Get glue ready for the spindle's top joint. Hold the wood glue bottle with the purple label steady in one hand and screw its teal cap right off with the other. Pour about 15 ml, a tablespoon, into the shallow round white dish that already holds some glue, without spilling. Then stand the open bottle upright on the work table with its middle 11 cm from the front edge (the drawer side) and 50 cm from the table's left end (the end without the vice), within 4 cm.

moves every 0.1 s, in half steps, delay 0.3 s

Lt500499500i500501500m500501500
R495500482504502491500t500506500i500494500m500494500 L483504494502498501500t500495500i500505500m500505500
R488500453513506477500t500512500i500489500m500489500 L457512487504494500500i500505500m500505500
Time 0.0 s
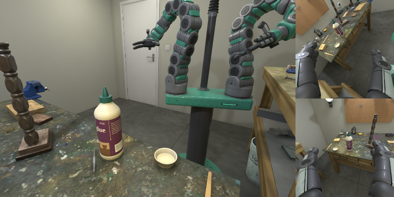C519 R502497481481517403402505520126t500425646i512574647m488574647e549438526 L613504414411541483503543590126t500575645i512426647m488426647e683438477

R486500439518510471500t500511500i500489500m500489500e518492392 L446516484507492499500t500495500i500505500m500505500
R487502441517510473500t500509499i500490499m500490499e532496409 L448514485505492498500t500496500i500504500m500504500
R486502448514512474500t500507500i500489500m500489500e546498451 L449514486504494500500t500496500i500504500m500504500
R486502448515512476500t500506500i500489500m500489500e556496479 L451514487504494500500i500503500m500503500
R487500450514512478500t500506500i500488500m500488500e549496485 L455514488505492498500t500498501
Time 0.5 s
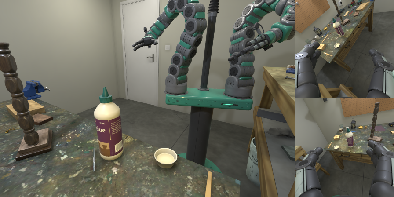C519 R500497472480529406405519526108t500437646i512562647m488562647e551437512 L605506411411542481499540592120t500569646i512432647m488432647e682440474

R488500453513512477500t500506500i500489500m500489500 L457512489504492500500t500489503i500509502m500509502
R488502455512514479500t500507500i500489500m500489500 L457512487504492500500t500499500i500501500m500501500
R488502455514514480500t500508500i500495500m500495500e524504452 L457512489504494500500t500492501i500507501m500507501
R490500454514514480500t500509500i500495500m500495500e521506448 L457512489504494500500t500505498i500496499m500496499
R488500453514516480500t500509500e521506459 L456514486504494500500
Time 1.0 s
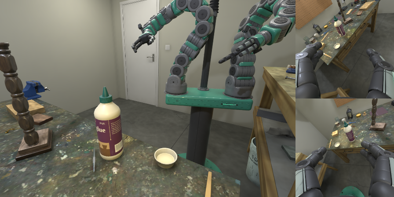C519 R496498458480545413414535537082t500446646i512545647m488545647e562436503 L592510407413543478494536593105t500561648i512439648m488439648e681442467

R487502450514516480500t500500499i500497500m500497500e518504464 L455514488504494500500
R487502450515516481500t500512498i500487498m500487498e514506460 L456514486504492500500
R486502450515518481500t500503500i500499500m500499500e507508455 L453512487504492500500
R481504436517524477500t500511499i500495499m500495499e503516435 L439516483504490500500
R477506415522532471500t500498501i500506501m500506501e496524408 L423522476507488499500
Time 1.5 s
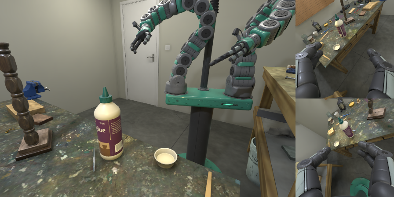C519 R493498446480559422428545553066t500456645i512539647m488539647e566436492 L580513403414545476490531594111t500565646i512437647m488437647e678445457

R477510402525538465500e486532390 L412528476509488500500
R476512397526540466500e476526399 L409532472509486500500e469586398
R475516401527540470500i500502500m500502500e463510422 L411532473509486500500e455584411
R474518407525540474500e453498439 L418532474508486501500e439566431
R475514414521540479500e443494446 L421532475506486501500e429550448
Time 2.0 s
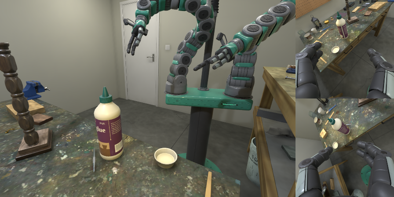C519 R488500425480579442458547578060t500461646i512538647m488538647e566441471 L561520398416547472482525595112t500565646i512436647m488436647e673455438

R472518411518534484500e435506444 L418532474506484501500e415538459
R469524403514528489500 L412538471508484501500e401530466
R468532400508518493500 L408546471508484501500e392526473
R469536403 L407546469507484503500e387522482
R470534407 L407548473507484503500e387526488
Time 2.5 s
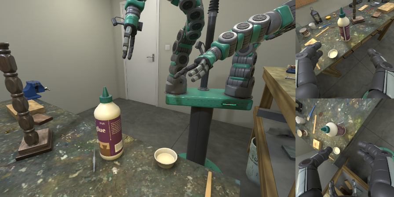C519 R482505400482593468496532595062t500460646i512539647m488539647e553443452 L539529391420550466470517594112t500565646i512436647m488436647e655469421

R470534412 L409550474507484503500e391534492
R473528424 L411554473508484501500e392538497
R476522436 L411554473507484503500e394542502
R480512462 L415554475507486503500e398546507
R488502488 L421550475507486503500e405546512
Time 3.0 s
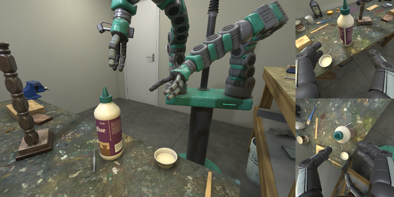C519 R476515374482595472502528596062t500460646i512539647m488539647e533451440 L514542383424552460458508590112t500565646i512436647m488436647e625475417

L430546479505488502500e414540516
L444536483505490504500e428534518
L466520487501492503500e457522511
L487506494499496502500
hold
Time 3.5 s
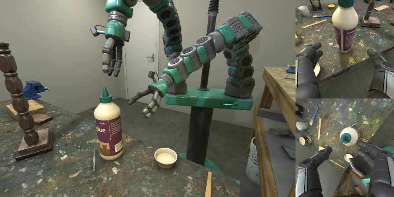C519 R473517367482594471502530595062t500460646i512539647m488539647e523455439 L493556377428554455447501585112t500565646i512436647m488436647e598484419

hold
hold
R498500499
hold
L501500498
hold
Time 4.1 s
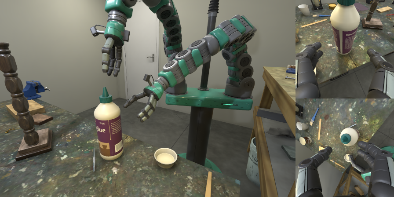C519 R473517368482594471502530595062t500460646i512539647m488539647e523455439 L490558376429553453445500584112t500565646i512436647m488436647e592487421

hold
R499510497503500497500t500502500i500498500m500498500 L490502493497500507500
R497518492509500495500t500503500 L482510487492500512500e505554498
R496520489510500493500t500513498i500490499m500490499 L481516485489500515500e498556499
R494520493510500492500t500503500i500498500m500498500e431522493 L480518486488500517500e489548500
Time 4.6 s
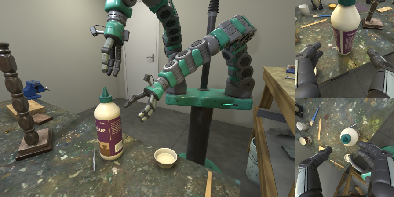C519 R473517367483594471502530595062t500460646i512539647m488539647e522455439 L490557376429552453445500584112t500565646i512436647m488436647e592487421

R493520492510502492500t500512497i500490498m500490498e436524486 L478518486490498517500e483544499
R492520490510502493500t500496500i500502500m500502500 L475518487487500518500e475544502
R493522490510500493500 L471518487486500520500e472548503
R492524490512500492500 L469518481485500524500e462552502
R494528489514502493500t500497501 L464522477482500525500e447556500
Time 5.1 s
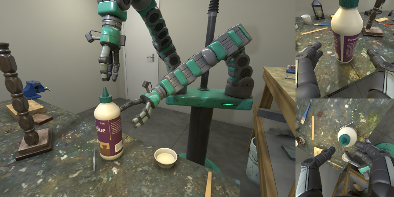C519 R471523365488597480504520598043t500471644i512531646m488531646e506460437 L485561371423537449445500583112t500565646i512436647m488436647e591500420

R491530487514502493500e470532456 L461522476483500527500e434558501
R494528489512500492500e479526455 L457526474484500526500
R494530489512500492500e482528457 L452524470485500524500t500497500i500501500m500501500
R496528494511502494500e490522465 L452516470488500517500t500491500i500506500m500506500
R497530497509502495500e495518473 L458510472t500487500i500511500m500511500
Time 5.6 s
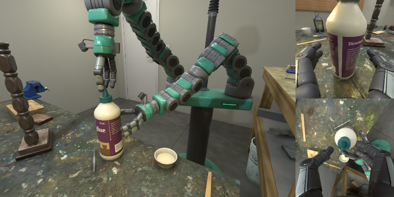C519 R470530363495600491506509599054t500464646i512535646m488535646e495469428 L475566365417512446445500584112t500565646i512436647m488436647e578514421

R499522497505500498500e501508483 L465504475498498504500t500490500i500511500m500511500
R501516498503498499500e506502487 L472504480t500501500i500504500m500504500
R500510500503500499500e505498494 L484498486t500504500i500504500m500504500
Lt500502500i500504500m500504500
L500500500t500497500
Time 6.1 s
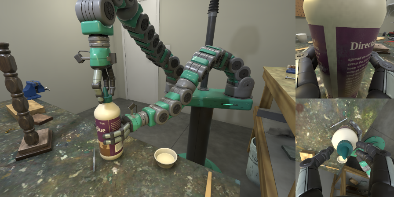C519 R469537362500600499507501600054t500464646i512535646m488535646e492474420 L463570358416501446446500584090t500553646i512447647m488447647e562528424

R500500500 Lt500494500i500504500m500504500
Lt500494500i500504500m500504500
Li500504500m500504500
Lt500497500i500504500m500504500
Lt500497500i500505500m500505500
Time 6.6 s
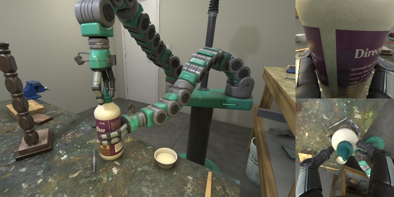C519 R469538362500600500507500600054t500464646i512535646m488535646e492474419 L462569357416500445445500584085t500553646i512451647m488451647e560529424

Lt500496500
Lt500496500i500505500m500505500
Lt500496500i500505500m500505500
Lt500497500i500505500m500505500
Lt500497500i500505500m500505500
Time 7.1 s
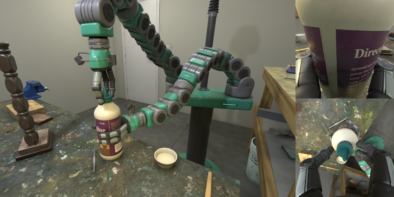C519 R469538362500600500507500600054t500464646i512535646m488535646e492474419 L462570357416500445445500584073t500548646i512457647m488457647e560529424

Lt500497500i500502500m500502500
Lt500481497i500513498m500513498
Lt500466492i500523495m500523495
Lt500462488i500528492m500528492
L500500500t500467490
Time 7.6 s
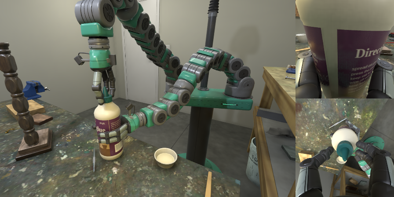C519 R469538362500600500507500600054t500464646i512535646m488535646e492474419 L462570357416500445445500584064t500544646i512463647m488463647e560529424

Lt500470491
Li500523495m500523495
Li500522495m500522495
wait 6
Rt500505500i500496500m500496500
Rt500507499i500495500m500495500e507490499
Rt500501500i500499500m500499500
R502498501t500503500i500498500m500498500
Rt500514497i500490498m500490498
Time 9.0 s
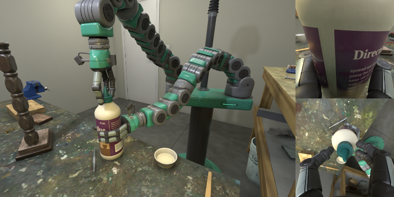C519 R469538362500600500507500600052t500465646i512534646m488534646e492474419 L462569357416500445445500584048t500535643i512469644m488469644e560529424

Rt500504500i500496500m500496500
Ri500496501m500496501
Rt500497501i500497501m500502501 L500502500
hold
Ri500495500
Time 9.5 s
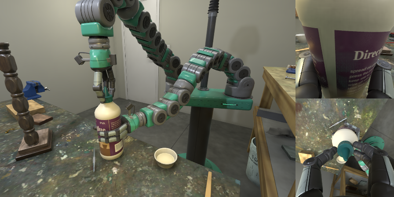C519 R469538362500600500507500600035t500474645i512526646m488527646e493472419 L462569357416500445445500584048t500535643i512470644m488469644e560529424

Ri500495500
Rt500505499i500497499m500496499
Rt500515495i500489496m500488497
Rt500519494i500487495m500486496
Ri500485495m500487497
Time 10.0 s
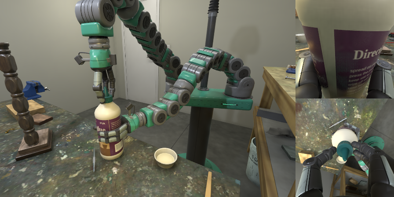C519 R469538362500600500507500600037t500471646i512523647m488529647e493472419 L462570357416500445445500584048t500535643i512469644m488469644e560529424

R500500500500496500500t500521493i500483494m500485496e504494500
R500500500500484500500t500525490i500480492m500482494e510488498
R500500500500476500500t500526489i500478492m500481494e512486497
R500500500500474500500t500529486i500476490m500478492e513486495
R500500500500476500500t500532484i500473489m500476491e511488496
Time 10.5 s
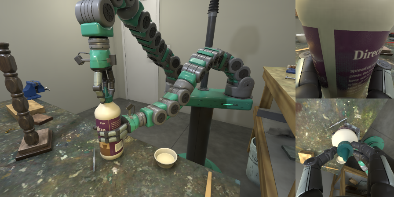C519 R469538362500600500506500600031t500475645i512522646m488524646e494472419 L462570357416500445445500584048t500535643i512469644m488469644e560529425

R501498498499478502500t500534483i500472488m500475490e510490498
R501498498499478502500e507492499
R500498500500478500500e505494498
R498498499500476500500e503496499
R499498497499476502500
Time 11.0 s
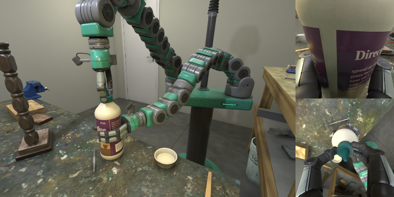C519 R469538362500600500486500599030t500476644i512522646m488523646e496469418 L462569357417500444444500583047t500534643i512470644m488470644e560530425

R501498498499476502500
R500500500498476499500
R500500500498478499500
R500500500500484500500
R501500498
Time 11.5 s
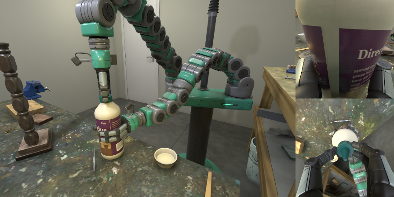C519 R469538361500600500470499595030t500476644i512522646m488523645e497468417 L462570357418501443443500582047t500534643i512470644m488470644e559530426

hold
hold
R499498497498478499500
R501498498498462499500e504494500
R501498498500444500500e505494498
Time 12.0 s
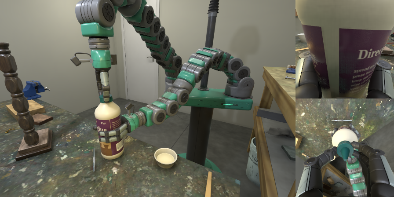C519 R469538362500600501463500593030t500476644i512522646m488523645e497469417 L462570357418501443443500582047t500534643i512470644m488470644e559530426

R501498498500428500500e500502500
R500498500498412499500e491508505
R501498498498400499500t500531485i500473489m500477491e488512508
R501498498500396500500t500525490i500478492m500481494e496506505
R503498499500396500500t500526489i500477491m500480493
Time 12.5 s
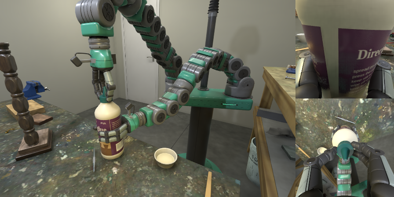C519 R469538361500600501432500573030t500476644i512522646m488523645e497468417 L462570357417501444444500583046t500534643i512471644m488471644e560529425

R502500501500396500500t500530486i500474489m500478491e499498502
R502500501498398499500t500533484i500471488m500475490e498500504
R502498501501398498500e499498502
R500498500500398500500t500531485i500473489m500477491e497502501
R502498501500398500500t500533484i500472488m500475490e499500502
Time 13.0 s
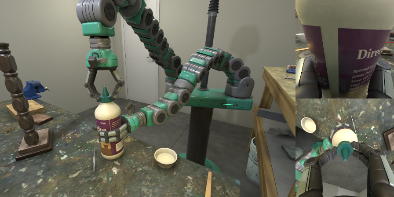C519 R470538361499600500401499488030t500476644i512522646m488524646e496470418 L462569357416501445445500584046t500534643i512471644m488471644e560529424

R499498502500398500500e497500503
R502498501500398500500e502496501
R499498502500398500500e499500502
R499498502500398500500e500500500
R499498502500398500500t500528487i500476490m500479492e497502501
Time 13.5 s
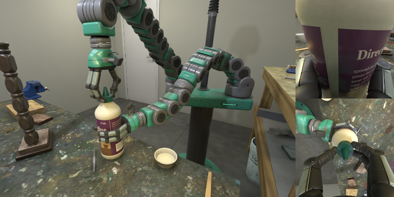C519 R470538362500600500451500413030t500476644i512522646m488523645e496470419 L462570357416501445445499584046t500534643i512471644m488471644e560529424

R500498500500398500500t500523491i500480492m500483494e500498500
R500498500500398500500e500500500
R499498502500398500500t500525490i500478492m500482494e501498498
R497498501500398500500t500523491i500480493m500483494e501498498
R498498499500398500500e498500499
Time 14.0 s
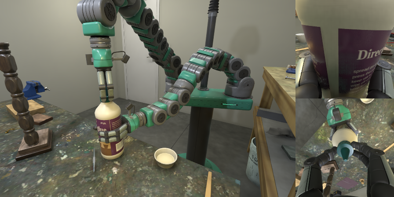C519 R470537362500600500542500409030t500476644i512522646m488523646e496469419 L462570357416501445445500584046t500534643i512471644m488471644e560529424

R498498499499398502500e501500498
R498498499499398502500t500525490i500478492m500482494e498502499
R498498499500398500500t500529487i500476490m500479492e501498498
R498498499500404500500t500523491i500480493m500483494e496502498
R498498499500440500500t500508497i500493498m500494498
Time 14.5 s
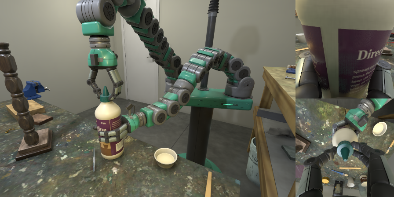C519 R469537362500600500598500481030t500475645i512522646m488523646e496469419 L462570357416500445445500584046t500534643i512471644m488471644e560529424

R500498500499478502500t500499500i500501500m500501500
Rt500499500i500501500m500501500
Rt500498500i500501500m500502500
Rt500498500i500502500m500502500
Rt500496500i500504500m500504500
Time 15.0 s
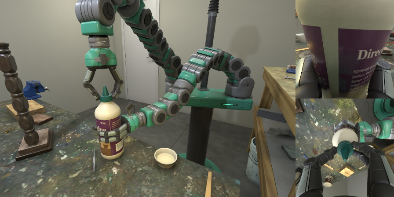C519 R469537362500600500590500544033t500474645i512523646m488525646e495470419 L462570357416500445445500584046t500534643i512471644m488471644e560529424

Rt500497500i500504500
Rt500499500m500502500
Rt500499500i500503500m500501500
R498500499500508500500m500501500
R499500497500544500500i500502500m500501501
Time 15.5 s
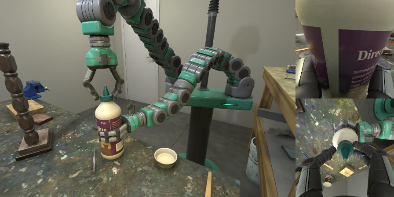C519 R469537362500600500590500544041t500470645i512527646m488529646e496469419 L462570357416500445445500584046t500534643i512471644m488471644e560529424

R502500496500584500500t500499501m500501501
R503500497500604500500
R501498498500608500500
R499500502500608500500
R499500502500608500500
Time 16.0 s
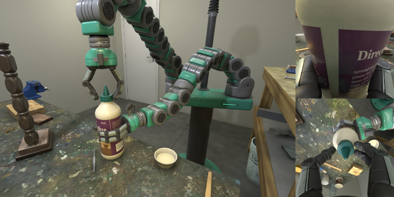C519 R469537362500600500599500513044t500469645i512530646m488530647e497468418 L462570357416500445445500584046t500534643i512471644m488471644e560529424

R502500501500608500500
R500498500500608500500
R500498500500608500500
R500500500500610500500
R502500501500610500500
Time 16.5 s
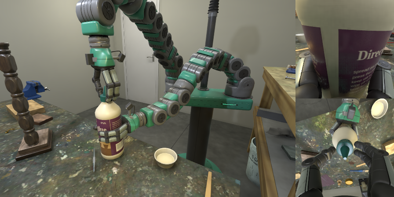C519 R469537362500600500565500424045t500468646i512531646m488530647e499466417 L462570357416500445445500584046t500534643i512471644m488471644e560529424

R500500500500608500500
R501502498500608500500
R500502500500608500500
R502500501500608500500
R500500500500608500500
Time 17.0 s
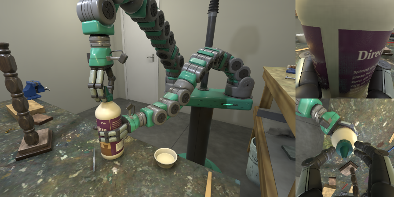C519 R470537362500600500470500405045t500468646i512531646m488530647e501464417 L462570357416500445445500584046t500534643i512471644m488471644e560529424

R500502500500608500500
R501502498500608500500
R500500500500610500500
R500500500500610500500
R501500498500608500500
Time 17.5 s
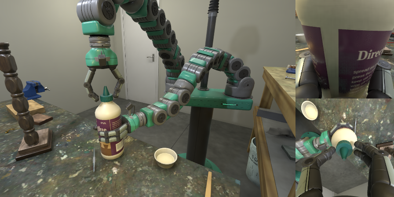C519 R470537362500600500403500474045t500468646i512531646m488530647e502464416 L462570357416500445445500584046t500534643i512471644m488471644e560529424

R498500499500608500500
R500500500500608500500
R500498500500608500500
R500498500500608500500
R498500499500602500500t500503500i500497500m500497500
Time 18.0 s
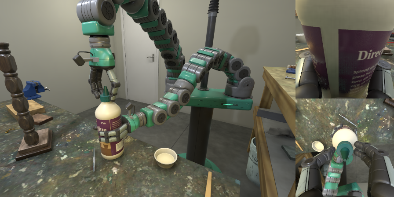C519 R470537362500600500427500568045t500468646i512531646m488530647e502465415 L462570357416500445445500584046t500534643i512471644m488471644e560529424

R500500500500564500500t500506500i500495500m500495500
R500500500500524500500m500495500
Rt500506500i500495500m500495500
Rt500506500i500495500m500498500
Rt500501500i500499500m500500499
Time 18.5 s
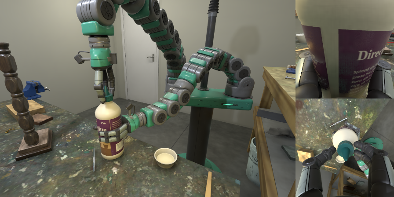C519 R469537362500600500505500600040t500471646i512528646m488528647e503466415 L462570357416500445445500584046t500534643i512471644m488471644e560529424

Rt500514495i500490497m500488497
Rt500528487i500479492m500477492
Rt500530485i500477491m500475491
Rt500528487i500478492m500477492
Rt500530485i500476491m500474490
Rt500533483i500473490m500472489
Rt500534481i500472488m500470488
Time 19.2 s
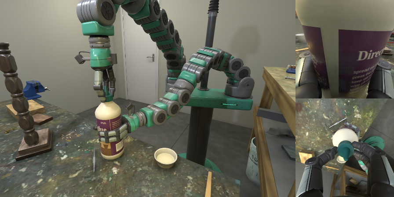C519 R469537362500600500507500600030t500477645i512524646m488525646e503466415 L462570357416500445445500584046t500534643i512471644m488471644e560529424

hold
Rt500534482i500472489
R500496500
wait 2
R500496500500454500500
R500494500500410500500
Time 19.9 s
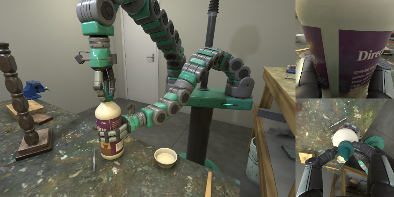C519 R469537362500600500507500600030t500478645i512524646m488525646e503466414 L462570357416500445445500584046t500534643i512471644m488471644e560529424

R500494500500394500500
R500496500500392500500
R500496500498390499500
R500494500498390499500
R499496502500392500500
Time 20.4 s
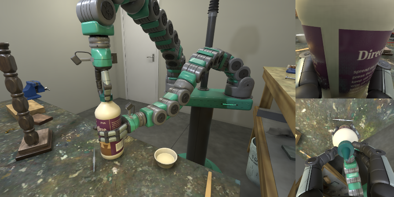C519 R470537361500600500448500585030t500478645i512524646m488525646e503466414 L462569357416500445445500584046t500534643i512471644m488471644e560529425

R500496500500392500500 Lt500471491i500520496m500520496
R500496500500392500500
R499496502500392500500
R500496500500390500500
R500496500500390500500
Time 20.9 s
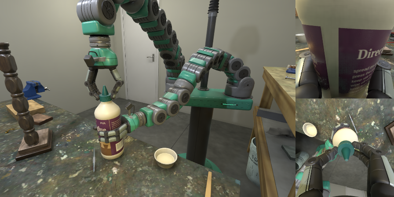C519 R470537362500600500400500501030t500478645i512524646m488525646e502465415 L462569357416501445445500584046t500534643i512471644m488471644e560529425

R500496500500392500500
R500496500500392500500
R498496499500392500500
R498496499500392500500
R500496500500390500500
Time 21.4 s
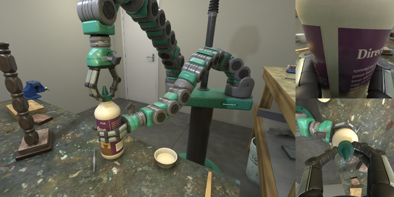C519 R470537362500600500446500416030t500478645i512524646m488525646e502464416 L462569357416501445445500584046t500534643i512471644m488471644e560529424

R500496500500390500500e489506506
R499496497501390498500e487510505
R498496499501392498500e488508503
R501494498500392500500e492506503
R501492498500392500500
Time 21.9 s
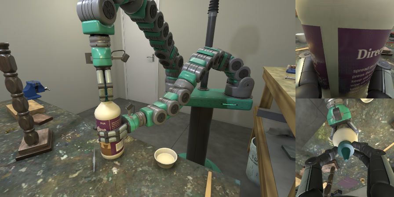C519 R469537362499600500542500409030t500478645i512524646m488525646e500465417 L462569357416501445445499584046t500534643i512471644m488471644e560529424

R501490498500390500500
R501490498500390500500
R501494498500394500500
R500498500501402498500e493506501
R500502500501436498500
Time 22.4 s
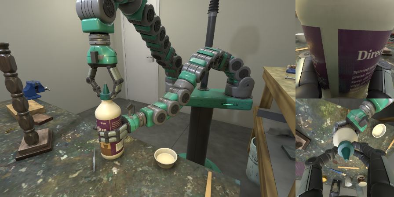C519 R469535362500600500599500487030t500478645i512524646m488525646e498467418 L462570357416500445445499584046t500534643i512471644m488471644e560529424

R503502499500474500500
hold
R500500500
R499498502
R496488505e500490500
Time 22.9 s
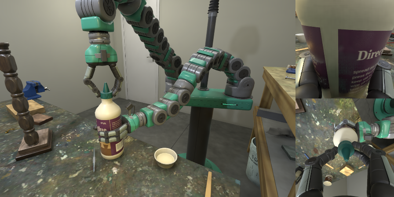C519 R469534362499600500590501544030t500478645i512524646m488525646e496469418 L462570357416500445445500584046t500534643i512471644m488471644e560529424

R489476510500502500500e501482503
R472478527500518500500e493476515
R456490544500540500500t500533483i500471488e486474526
R446504552500566500500
R446514552500588500500
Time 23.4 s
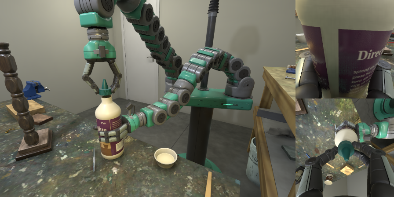C519 R468531363500600500590500543030t500478645i512524646m488525646e496467419 L462570357416500445445500584046t500534643i512471644m488471644e560529424

R449532549500598500500
R456542544500600500500
R460552539502600501500
R463554538502600501500
R461556537499600502500
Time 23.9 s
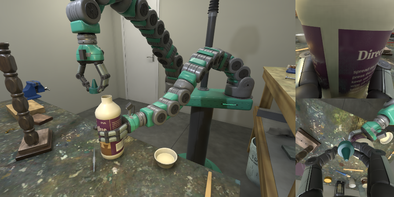C519 R454536377501600500596499472030t500478645i512524646m488525646e492461427 L462570357416500445445500584046t500534643i512471644m488471644e560529424

R464556536499600502500
R464558536500602500500
R464558536500602500500
R465562533500600500500
R472566529502600501500
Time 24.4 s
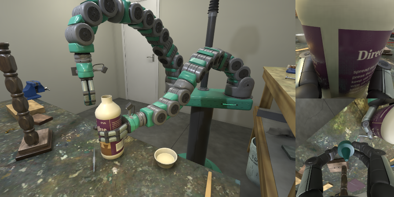C519 R444551387500600500535500406030t500478645i512524646m488525646e486464431 L462570357416500445445500584046t500534643i512471644m488471644e560529424

R476568524501602503500
R480570520499600502500
R485574518500600500500
R486574511500596500500
R491570509499570502500
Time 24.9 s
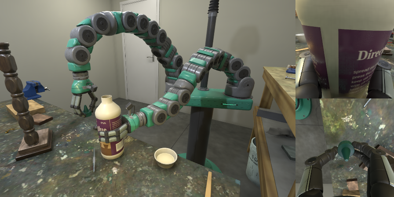C519 R436568395500600500444500417030t500478645i512524646m488525646e478472434 L462570357416500445445500584046t500534643i512471644m488471644e560529424

R493568506499540502500
R497556503500518500500
R501540503500506500500t500527488i500476491m500475491
R500520500t500511497i500491498m500490498
R500506500t500499500i500501500m500501500
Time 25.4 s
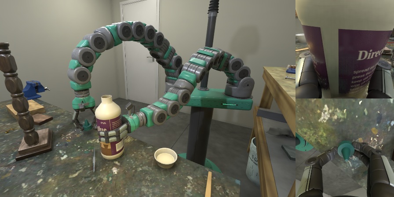C519 R433588397500600500406500466030t500478645i512524646m488525646e473482433 L462570357416500445445500584046t500534643i512471644m488471644e560529424

R500500500t500499500m500501500
Rt500499500i500502500m500502500
Rt500499500i500502500m500502500
Rt500495500i500505500m500505500
Rt500490500i500509500m500508500
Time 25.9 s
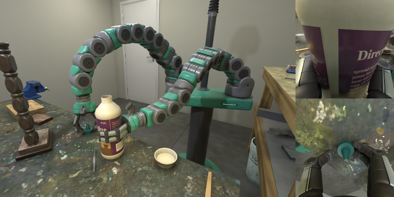C519 R433591397500600500406500467035t500475645i512526646m488527647e472486432 L462570357416500445445500584046t500534643i512471644m488471644e560529424

Rt500492500i500506500m500506500
Rm500503500
hold
hold
hold
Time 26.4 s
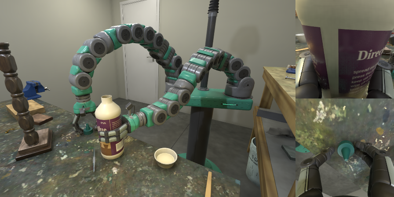C519 R433591397500600500406500467051t500466645i512534646m488534647e472486432 L462570357416500445445500584046t500534643i512471644m488471644e560529424

hold
R500502500
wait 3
R500478500t500494500i500505500m500505500 L506482496
R500452500t500489500i500511500m500510500 L516462494
R500432500496500498500t500488500i500511500m500511500 L524438491
R506424501491500496500i500508500 L530426487498500499500
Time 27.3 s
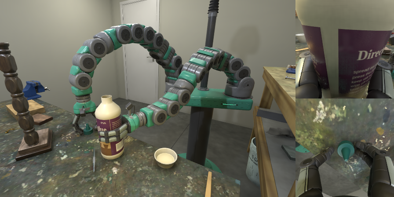C519 R433591397500600500406500467051t500465645i512534646m488534647e472486432 L462570357416501445445500584046t500534643i512471644m488471644e560529424

R521420503483500494500 L544426480495498496500
R535422500477500492500t500499500 L560434474492496490500
R547424499474500490500 L574462472487494481500
R555430501472500489500 L583484467482494477500e578456459
R562434499472500489500 L587500467481492474500e576466458
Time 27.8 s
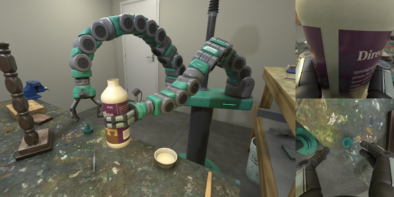C519 R436572397503600490406499467075t500453645i512545646m488545647e475474439 L472554354417500444444503583046t500534643i512471644m488471644e570516419

R565442497472500489500e529454566 L590510466480492471500
R573452498473500488500 L587512467478492470500
R576460497472500489500 L588510465477490472500
R582472498472500489500 L588512465478490470500
R587482498473500488500 L588510465478490470500
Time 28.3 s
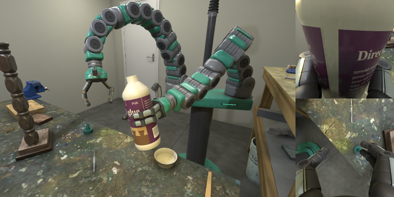C519 R453554396511593465406499467075t500453645i512546646m488546647e482458458 L494551346422507437442529576046t500534643i512471644m488471644e591506410

R587490498473500488500 L588508465477490472500
R587496498472500489500 L585510468479492473500
R589496498472500489500 L581510466481492474500
R589498498474500490500 L574510472483492475500
R582498498474500490500 L564508474486492478500t500470490m500519497
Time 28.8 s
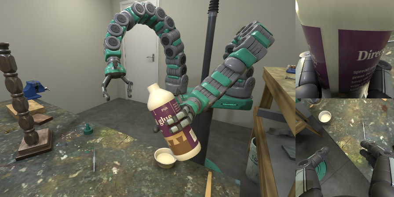C519 R475548395519580443405499468075t500453645i512546646m488546647e488455477 L518554337431512428446558561046t500534643i512471644m488471644e609504403

R576500497476500489500 L548508482488494483500
R563500498482500492500 L526506490493496490500
R551500499485498493500
R527498499491498496500
L500498500501500498500
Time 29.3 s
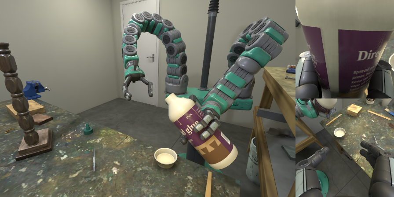C519 R498547394525562426405500469075t500453645i512546646m488546647e488466495 L535557330438513422455575548046t500534643i512471644m488471644e619502398

R500500500
R500502500500500500500
L500498500500500496500
L504502495496502489500
L510508493493502481500
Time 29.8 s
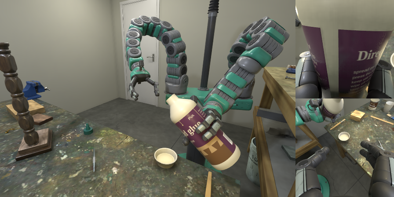C519 R503547393526557422405500468075t500453645i512546646m488546647e487471500 L535557330439513422455575548046t500534643i512471644m488471644e619501398

L512514492491502476500
L514516493490502474500
L512520492489504471500
L510522493488502468500
L510522493488502468500
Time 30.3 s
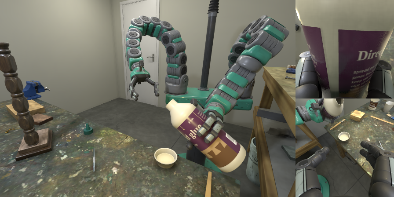C519 R503547393526557422405500468075t500453645i512546646m488546647e487471500 L537559329440517422466583544046t500534643i512471644m488471644e618500398

L508522497485502469500
L506520496485500471500
L503518497486498474500e470504508
L503512499488498477500e474502508
L503506499489500480500e476498509
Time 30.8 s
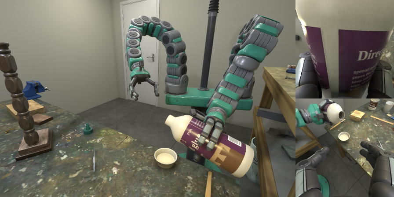C519 R503547393526557422405500468075t500453645i512546646m488546647e487471500 L540566327443523421492594533046t500534643i512471644m488471644e613497398

L500502500491500485500e478496510
L500502500494500489500e481498507
hold
Lt500464487i500527492m500528492
hold
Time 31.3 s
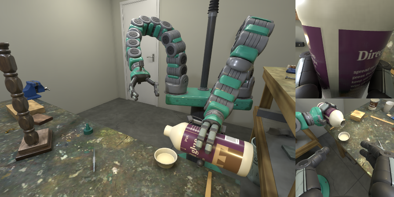C519 R503547393526557422405500468075t500453645i512546646m488546647e487471500 L541569327448524418508597523046t500534643i512471644m488471644e606498400

hold
hold
hold
hold
L500496500507500490500
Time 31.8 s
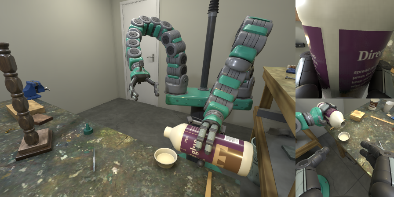C519 R503547393526557422405500468075t500453645i512546646m488546647e487471500 L541569327448524418510597523045t500534643i512472644m488472644e605498401

L499494502513500482500
L499494502511500485500
hold
L501500503
hold
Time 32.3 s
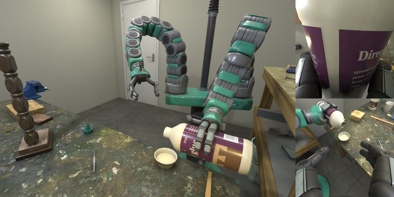C519 R503547393526557422405500468075t500453645i512546646m488546647e487471500 L541568327450532419517595527045t500534643i512472644m488472644e604494402

hold
hold
hold
hold
hold
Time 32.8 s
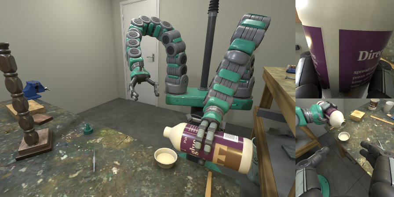C519 R503547393526557422405500468075t500453645i512546646m488546647e487471500 L541569327451534420518594528045t500534643i512472644m488472644e603492403

L502496501509500491500
L502494501515500482500
L499494502510500487500
hold
hold
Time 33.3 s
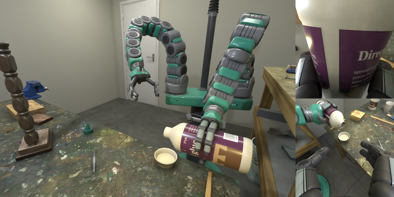C519 R503547393526557422405500468075t500453645i512546646m488546647e487471500 L541568327452538421522592532045t500534643i512472644m488472644e603491404

hold
hold
hold
hold
L502496501509500491500
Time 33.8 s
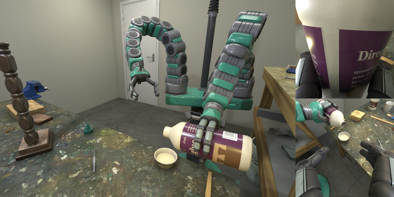C519 R503547393526557422405500468075t500453645i512546646m488546647e487471500 L541568327454542422525590534045t500534643i512472644m488472644e601487405

L502494501515498482500
L500492500510498487500
hold
hold
L501500503
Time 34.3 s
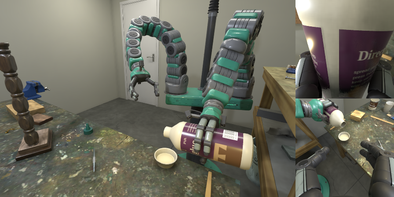C519 R503547393526557422405500468075t500453645i512546646m488546647e487471500 L541568327458550425531586540045t500534643i512472644m488472644e599484408

hold
hold
hold
L499500502
hold
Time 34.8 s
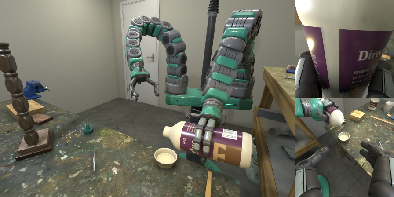C519 R503547393526557422405500468075t500453645i512546646m488546647e487471500 L541568328458551425532586540045t500534643i512472644m488472644e597483409

hold
hold
hold
hold
hold
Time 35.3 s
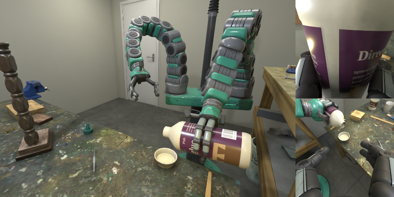C519 R503547393526557422405500468075t500453645i512546646m488546647e487471500 L541568328458551425532586540045t500534643i512472644m488472644e597483409

L502500501511500494500
L504504502520500489500
L501502503517500492500
hold
L500496500
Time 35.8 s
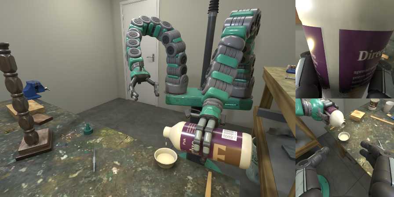C519 R503547393526557422405500468075t500453645i512546646m488546647e487471500 L541568328460556427534583545045t500534643i512472644m488472644e596482409

hold
hold
hold
hold
L500496500
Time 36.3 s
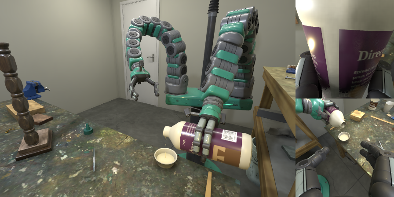C519 R503547393526557422405500468075t500453645i512546646m488546647e487471500 L541569328461560431536580549045t500534643i512472644m488472644e594480411

hold
L501498498
hold
hold
hold
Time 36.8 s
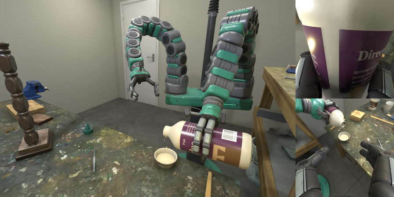C519 R503547393526557422405500468075t500453645i512546646m488546647e487471500 L541569328461560430536580549045t500534643i512472644m488472644e594480411

hold
hold
L503498499503498497500
L502498501507498494500
L502496501510500493500
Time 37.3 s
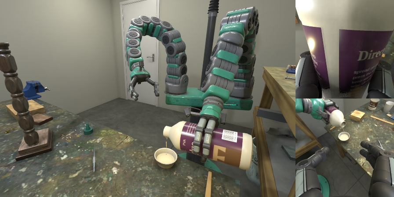C519 R503547393526557422405500468075t500453645i512546646m488546647e487471500 L541569328461560430536580549045t500534643i512472644m488472644e594480411

L501492498509500495500
L501494498509500495500
L500504504509500495500
L501510507506500496500
hold
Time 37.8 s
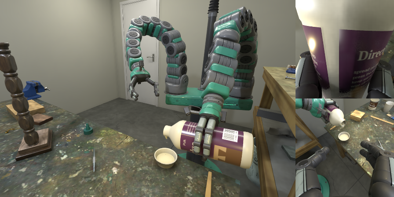C519 R503547393526557422405500468075t500453645i512546646m488546647e487471500 L542568328464566434539575553045t500534643i512472644m488472644e590480415

L502500501
hold
hold
hold
L497488497503500497500
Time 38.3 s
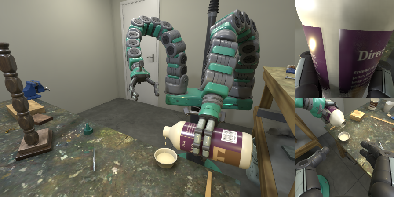C519 R503547393526557422405500468075t500453645i512546646m488546647e487471500 L542569328465568436540573556045t500534643i512472644m488472644e588482417

L500494500510500493500e498526519
L502504505512500492500
L504506506512500492500
L501500503509500495500
R500500500
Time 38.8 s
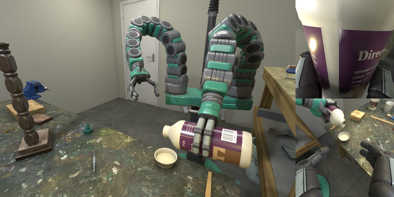C519 R503547393526557422405500468075t500453645i512546646m488546647e487471500 L542569329468572438542569559045t500534643i512472644m488472644e587485420

L501496498503500499500
hold
hold
hold
hold
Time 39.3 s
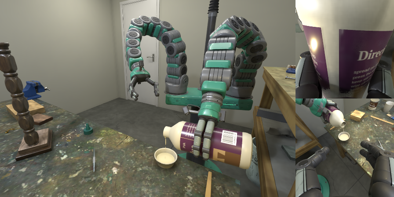C519 R503547394526557422405500468075t500453645i512546646m488546647e487471500 L542570329471576442544565562045t500534643i512472644m488472644e588486419

hold
hold
L497498501
hold
hold
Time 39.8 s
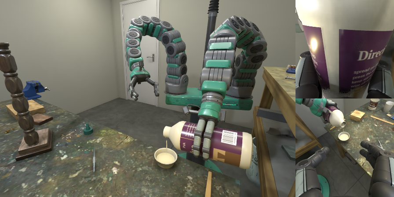C519 R503547394526557422405500468075t500453645i512546646m488546647e487471500 L542570329470576442544565562045t500534643i512472644m488472644e588486418

hold
hold
hold
L500500504511500494500
L502500505518498489500
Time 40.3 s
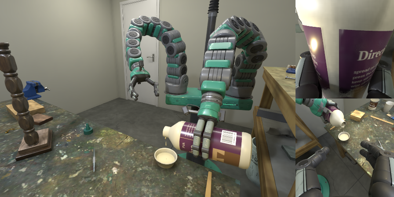C519 R503547394526557422405500468075t500453645i512546646m488546647e487471500 L542570329470576442544565562045t500534643i512472644m488472644e588486418

L506500501515498491500
R500498500 L504500500506500496500
hold
L500500500
hold
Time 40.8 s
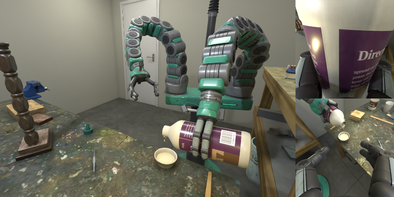C519 R503547394526557422405500468075t500453645i512546646m488546647e486471500 L542570330475582449547557568045t500534643i512472644m488472644e590486414

hold
hold
hold
L502498501
hold
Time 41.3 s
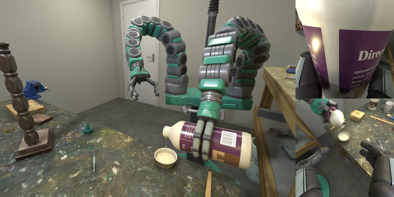C519 R503547394526557422405500468075t500453645i512546646m488546647e487471500 L542570330475582449547557568045t500534643i512472644m488472644e590486414

hold
hold
hold
hold
hold
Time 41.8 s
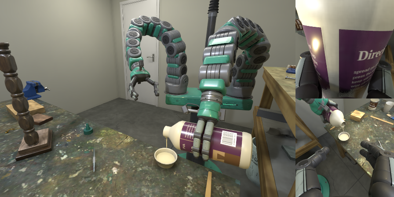C519 R503547394526557422405500468075t500453645i512546646m488546647e487471500 L542570330475582449547557568045t500534643i512472644m488472644e590486414

Le495492498
hold
Le492484494
hold
Le494484495
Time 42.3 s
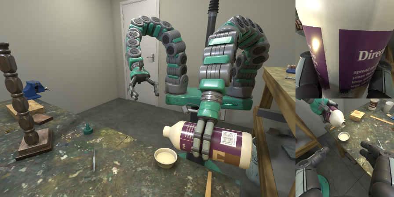C519 R503547394526557422405500468075t500453645i512546646m488546647e487471500 L542570330475582449547557568045t500534643i512472644m488472644e590485414

hold
R500500500 Le496486494
hold
Le499488493
hold
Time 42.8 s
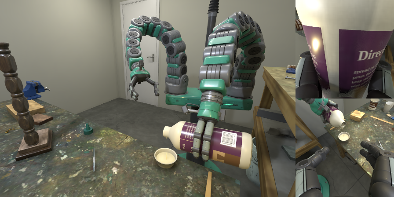C519 R503547394526557422405500468075t500453645i512546646m488546647e487471500 L543570329475582449547557568045t500534643i512472644m488472644e589482412

Le501488492
hold
Le501492492
hold
Le503492493
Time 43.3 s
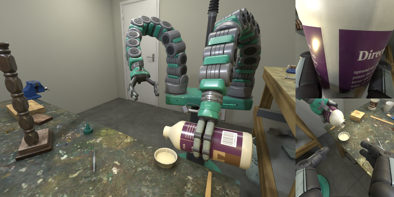C519 R503547394526557422405500468075t500453645i512546646m488546647e487471500 L542570330475582449547557568045t500534643i512472644m488472644e589479410

hold
hold
L502500501503500499500
L499512502509500509500
L499526502516500523500
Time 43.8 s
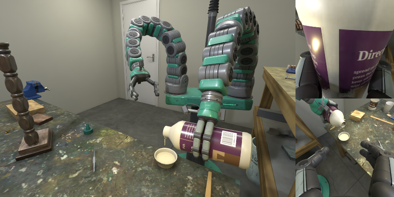C519 R503547394526557422405500468075t500453645i512546646m488546647e487471500 L542570330475582449547557568045t500534643i512472644m488472644e589478409

L500520500509498528500
L497498497495498531500
L495482498489498530500
L496480500489496530500
L496476498486494531500
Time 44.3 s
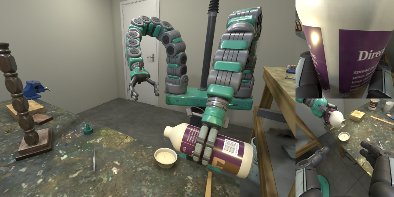C519 R503547393526557422405500468075t500453645i512546646m488546647e487471500 L542574330463580454537559572045t500534643i512472644m488472644e596479402

L497480501487494529500
L496480500487494529500e553530489
L495482502487492529500e548536491
L493480501486490531500e543542493
L495478498483488532500e536548494
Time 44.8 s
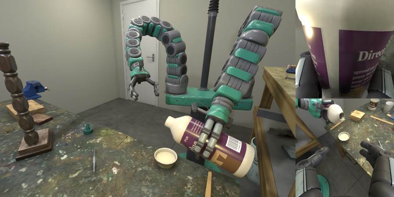C519 R503547394526557422405500468075t500453645i512546646m488546647e487471500 L540568329445561443515575564045t500534643i512472644m488472644e612481399

L496478500483488532500e526550496
L495482502484488530500
L496486500488490521500
hold
hold
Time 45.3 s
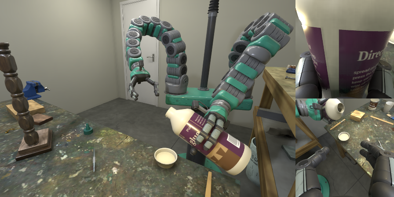C519 R503547394526557422405500468075t500453645i512546646m488546647e487471500 L538563329437534430486583553045t500534643i512472644m488472644e622493397

hold
hold
hold
hold
hold
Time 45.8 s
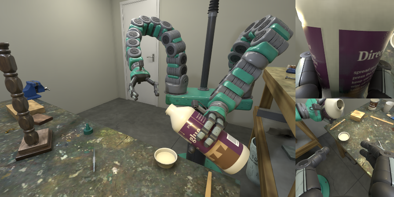C519 R503547394526557422405500468075t500453645i512546646m488546647e487471500 L538561328438527426478584549045t500534643i512472644m488472644e623498397

hold
hold
hold
hold
hold
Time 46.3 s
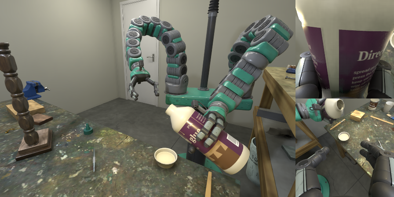C519 R503547394526557422405500468075t500453645i512546646m488546647e487471500 L538561328438527426478584549045t500534643i512472644m488472644e623498397

hold
hold
hold
hold
hold
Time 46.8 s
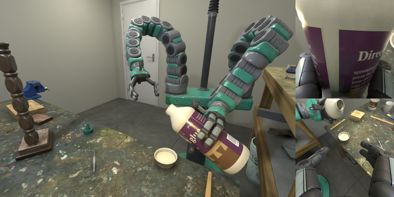C519 R503547394526557422405500468075t500453645i512546646m488546647e487471500 L538561328438527427478584549045t500534643i512472644m488472644e623498397

R467490509504514500500t500496500i500504500m500504500 L485494509507502508500
R433478518509528500500t500490500i500510500m500510500 L466488517515504516500
R412472524511536500500t500485500i500515500m500515500 L451484526519506522500
R407470526510540502500t500484500i500517500m500517500 L446482528521506527500e481506507
R407472526508542501500t500485501i500518500m500517500 L442482531524506530500e475504506
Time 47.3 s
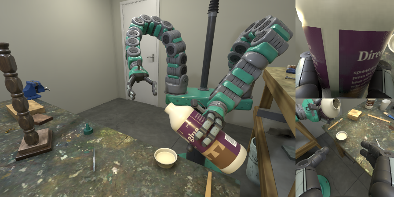C519 R498546395521559422403501475079t500451645i512547646m488547647e487470500 L535561330436527428475581553045t500534643i512472644m488472644e623498397

R405472525506544501500t500488501i500514500m500514500 L439484532524508530500e469502506
R405472525506544501500 L439484532524508529500e467502505
R405470525504542502500t500495499 L439484532524508529500e462502507
R405468525503542503500 L440484530525506531500e462508507
R403470524501544503500 L439484532525506531500e461514509
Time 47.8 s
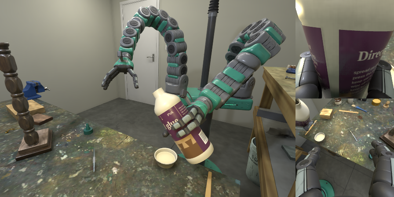C519 R472538402492565425401501512126t500428646i512573647m488573647e496456501 L520556338425522438460560569045t500534643i512472644m488472644e618500399

R403470524498544504500 L439486534524508529500e460516510
R405472525498542505500 L436486535524508529500e452516513
R406472523498542505500 L428486538524506530500e439516518
R406472523495544506500 L420488541524506530500
R406472523494542508500 L414498544520506524500
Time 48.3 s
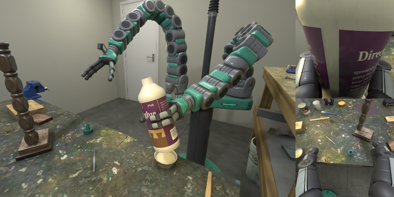C519 R446530409463565434413500549126t500425645i512574647m488574647e502447495 L503552346416513447452529583045t500534643i512472644m488472644e608503402

R409476522492540507500 L410508549516504518500
R422480517493534506500 L408514548509502513500
R438482516495528506500 L409518546506500507500
R463488509498516505500 L410526547
L413526546
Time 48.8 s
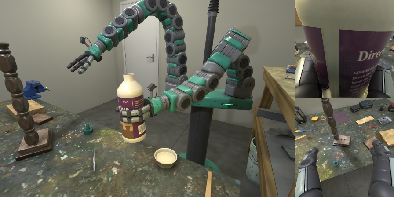C519 R420523415438560449436500577126t500425645i512574647m488574647e505444483 L480551358412502453453502588045t500534643i512472644m488472644e588508409

R498500499499502502500 L413528546
L417528543e420552569
L434538534e434558558
L459548523500498500500
R500502500 L482550510
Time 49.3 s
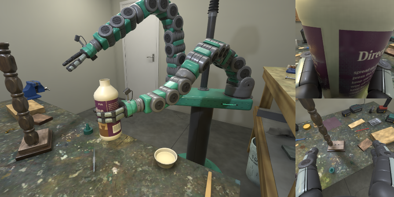C519 R413520417432557455445500583126t500425645i512574647m488574647e505445477 L456558370411501454454500589045t500534643i512472644m488472644e563517425

L494538504
R500500500 L501522498
hold
hold
hold
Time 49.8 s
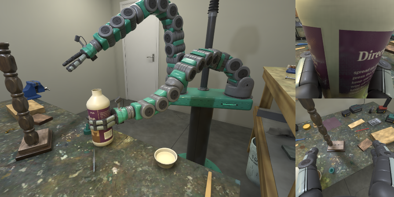C519 R413521417432557455445500583126t500425645i512574647m488574647e505445477 L448569375412500453453500588045t500534643i512472644m488472644e552530434

hold
hold
L501500498500500500500t500467489i500524494m500524494
Lt500484499i500507501m500507501
Lt500511503i500482504m500482504
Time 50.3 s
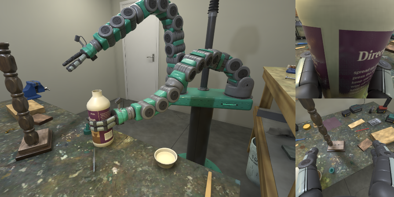C519 R413520417432557455445500583126t500425645i512574647m488574647e505445477 L448570375412500453453500588045t500534643i512472644m488472644e552530434

Lt500524502i500471502m500472502
Lt500524500i500471500m500471500
Lt500520498i500477497m500477497
Lt500506499i500492499m500492499
Lt500499500i500501500m500501500
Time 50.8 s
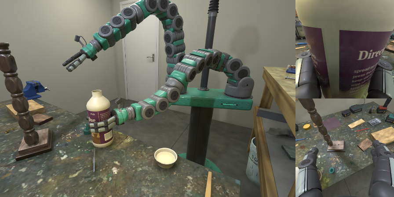C519 R413520417432557455445500583126t500425645i512574647m488574647e505445477 L448569374412500453453500588081t500550646i512452648m488452648e552530434

hold
hold
L506498505t500504500i500497500m500497500
L526492514t500509500i500491500m500491500
L548486524t500513500i500486500m500486500
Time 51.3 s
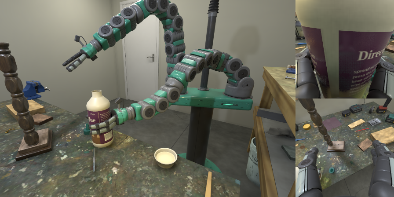C519 R413520417432557455445500583126t500425645i512574647m488574647e505445477 L448569374412500453453500588102t500559645i512441646m488441647e552530434

L562478533501500498500t500509501i500488500m500488500
L566470534503500493500t500507500
L557460535508502486500e570416470
L550456531511502481500e557400475
L548448526514502474500e549378489
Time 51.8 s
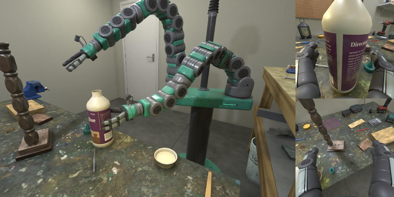C519 R413520417432557455444500583126t500425645i512574647m488574647e505445477 L459566380412502452452500588126t500572646i512426646m488426646e561523431

L547440521518502464500e545358507
L545434518519502463500
L539444520518502464500
L534448518517500468500
L530454516516500470500
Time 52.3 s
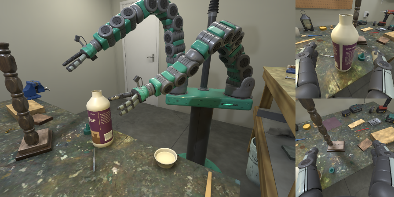C519 R413520417432557455445500583126t500425645i512574647m488574647e505445477 L472554388415527454452500588126t500575645i512426646m488426647e576495428

L526460514514500474500
L515480511509502484500
L505494504505502494500
hold
R500500500 L500498500
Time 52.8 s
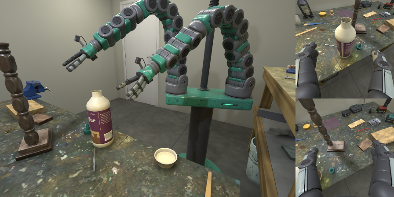C519 R413520417432557455445500583126t500425645i512574647m488574647e505445477 L481542392425553459453501588126t500575645i512426646m488426647e579468440

hold
hold
hold
hold
hold
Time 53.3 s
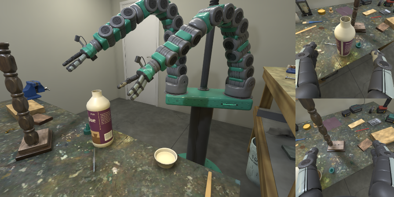C519 R413520417432557455445500583126t500425645i512574647m488574647e505445477 L481542392426554461453500588126t500575645i512426646m488426647e579466441

hold
hold
hold
hold
hold
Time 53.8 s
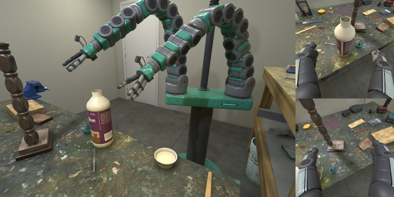C519 R413520417432557455445500583126t500425645i512574647m488574647e505445477 L481542392426554461453500588126t500575645i512426646m488426647e579466441

hold
hold
hold
hold
hold
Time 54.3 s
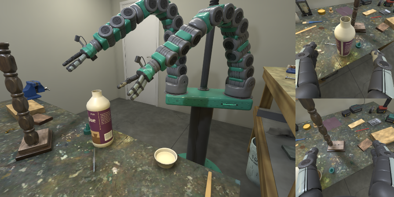C519 R413520417432557455445500583126t500425645i512574647m488574647e505445477 L481542392426554461453500588126t500575645i512426646m488426647e579466441

done
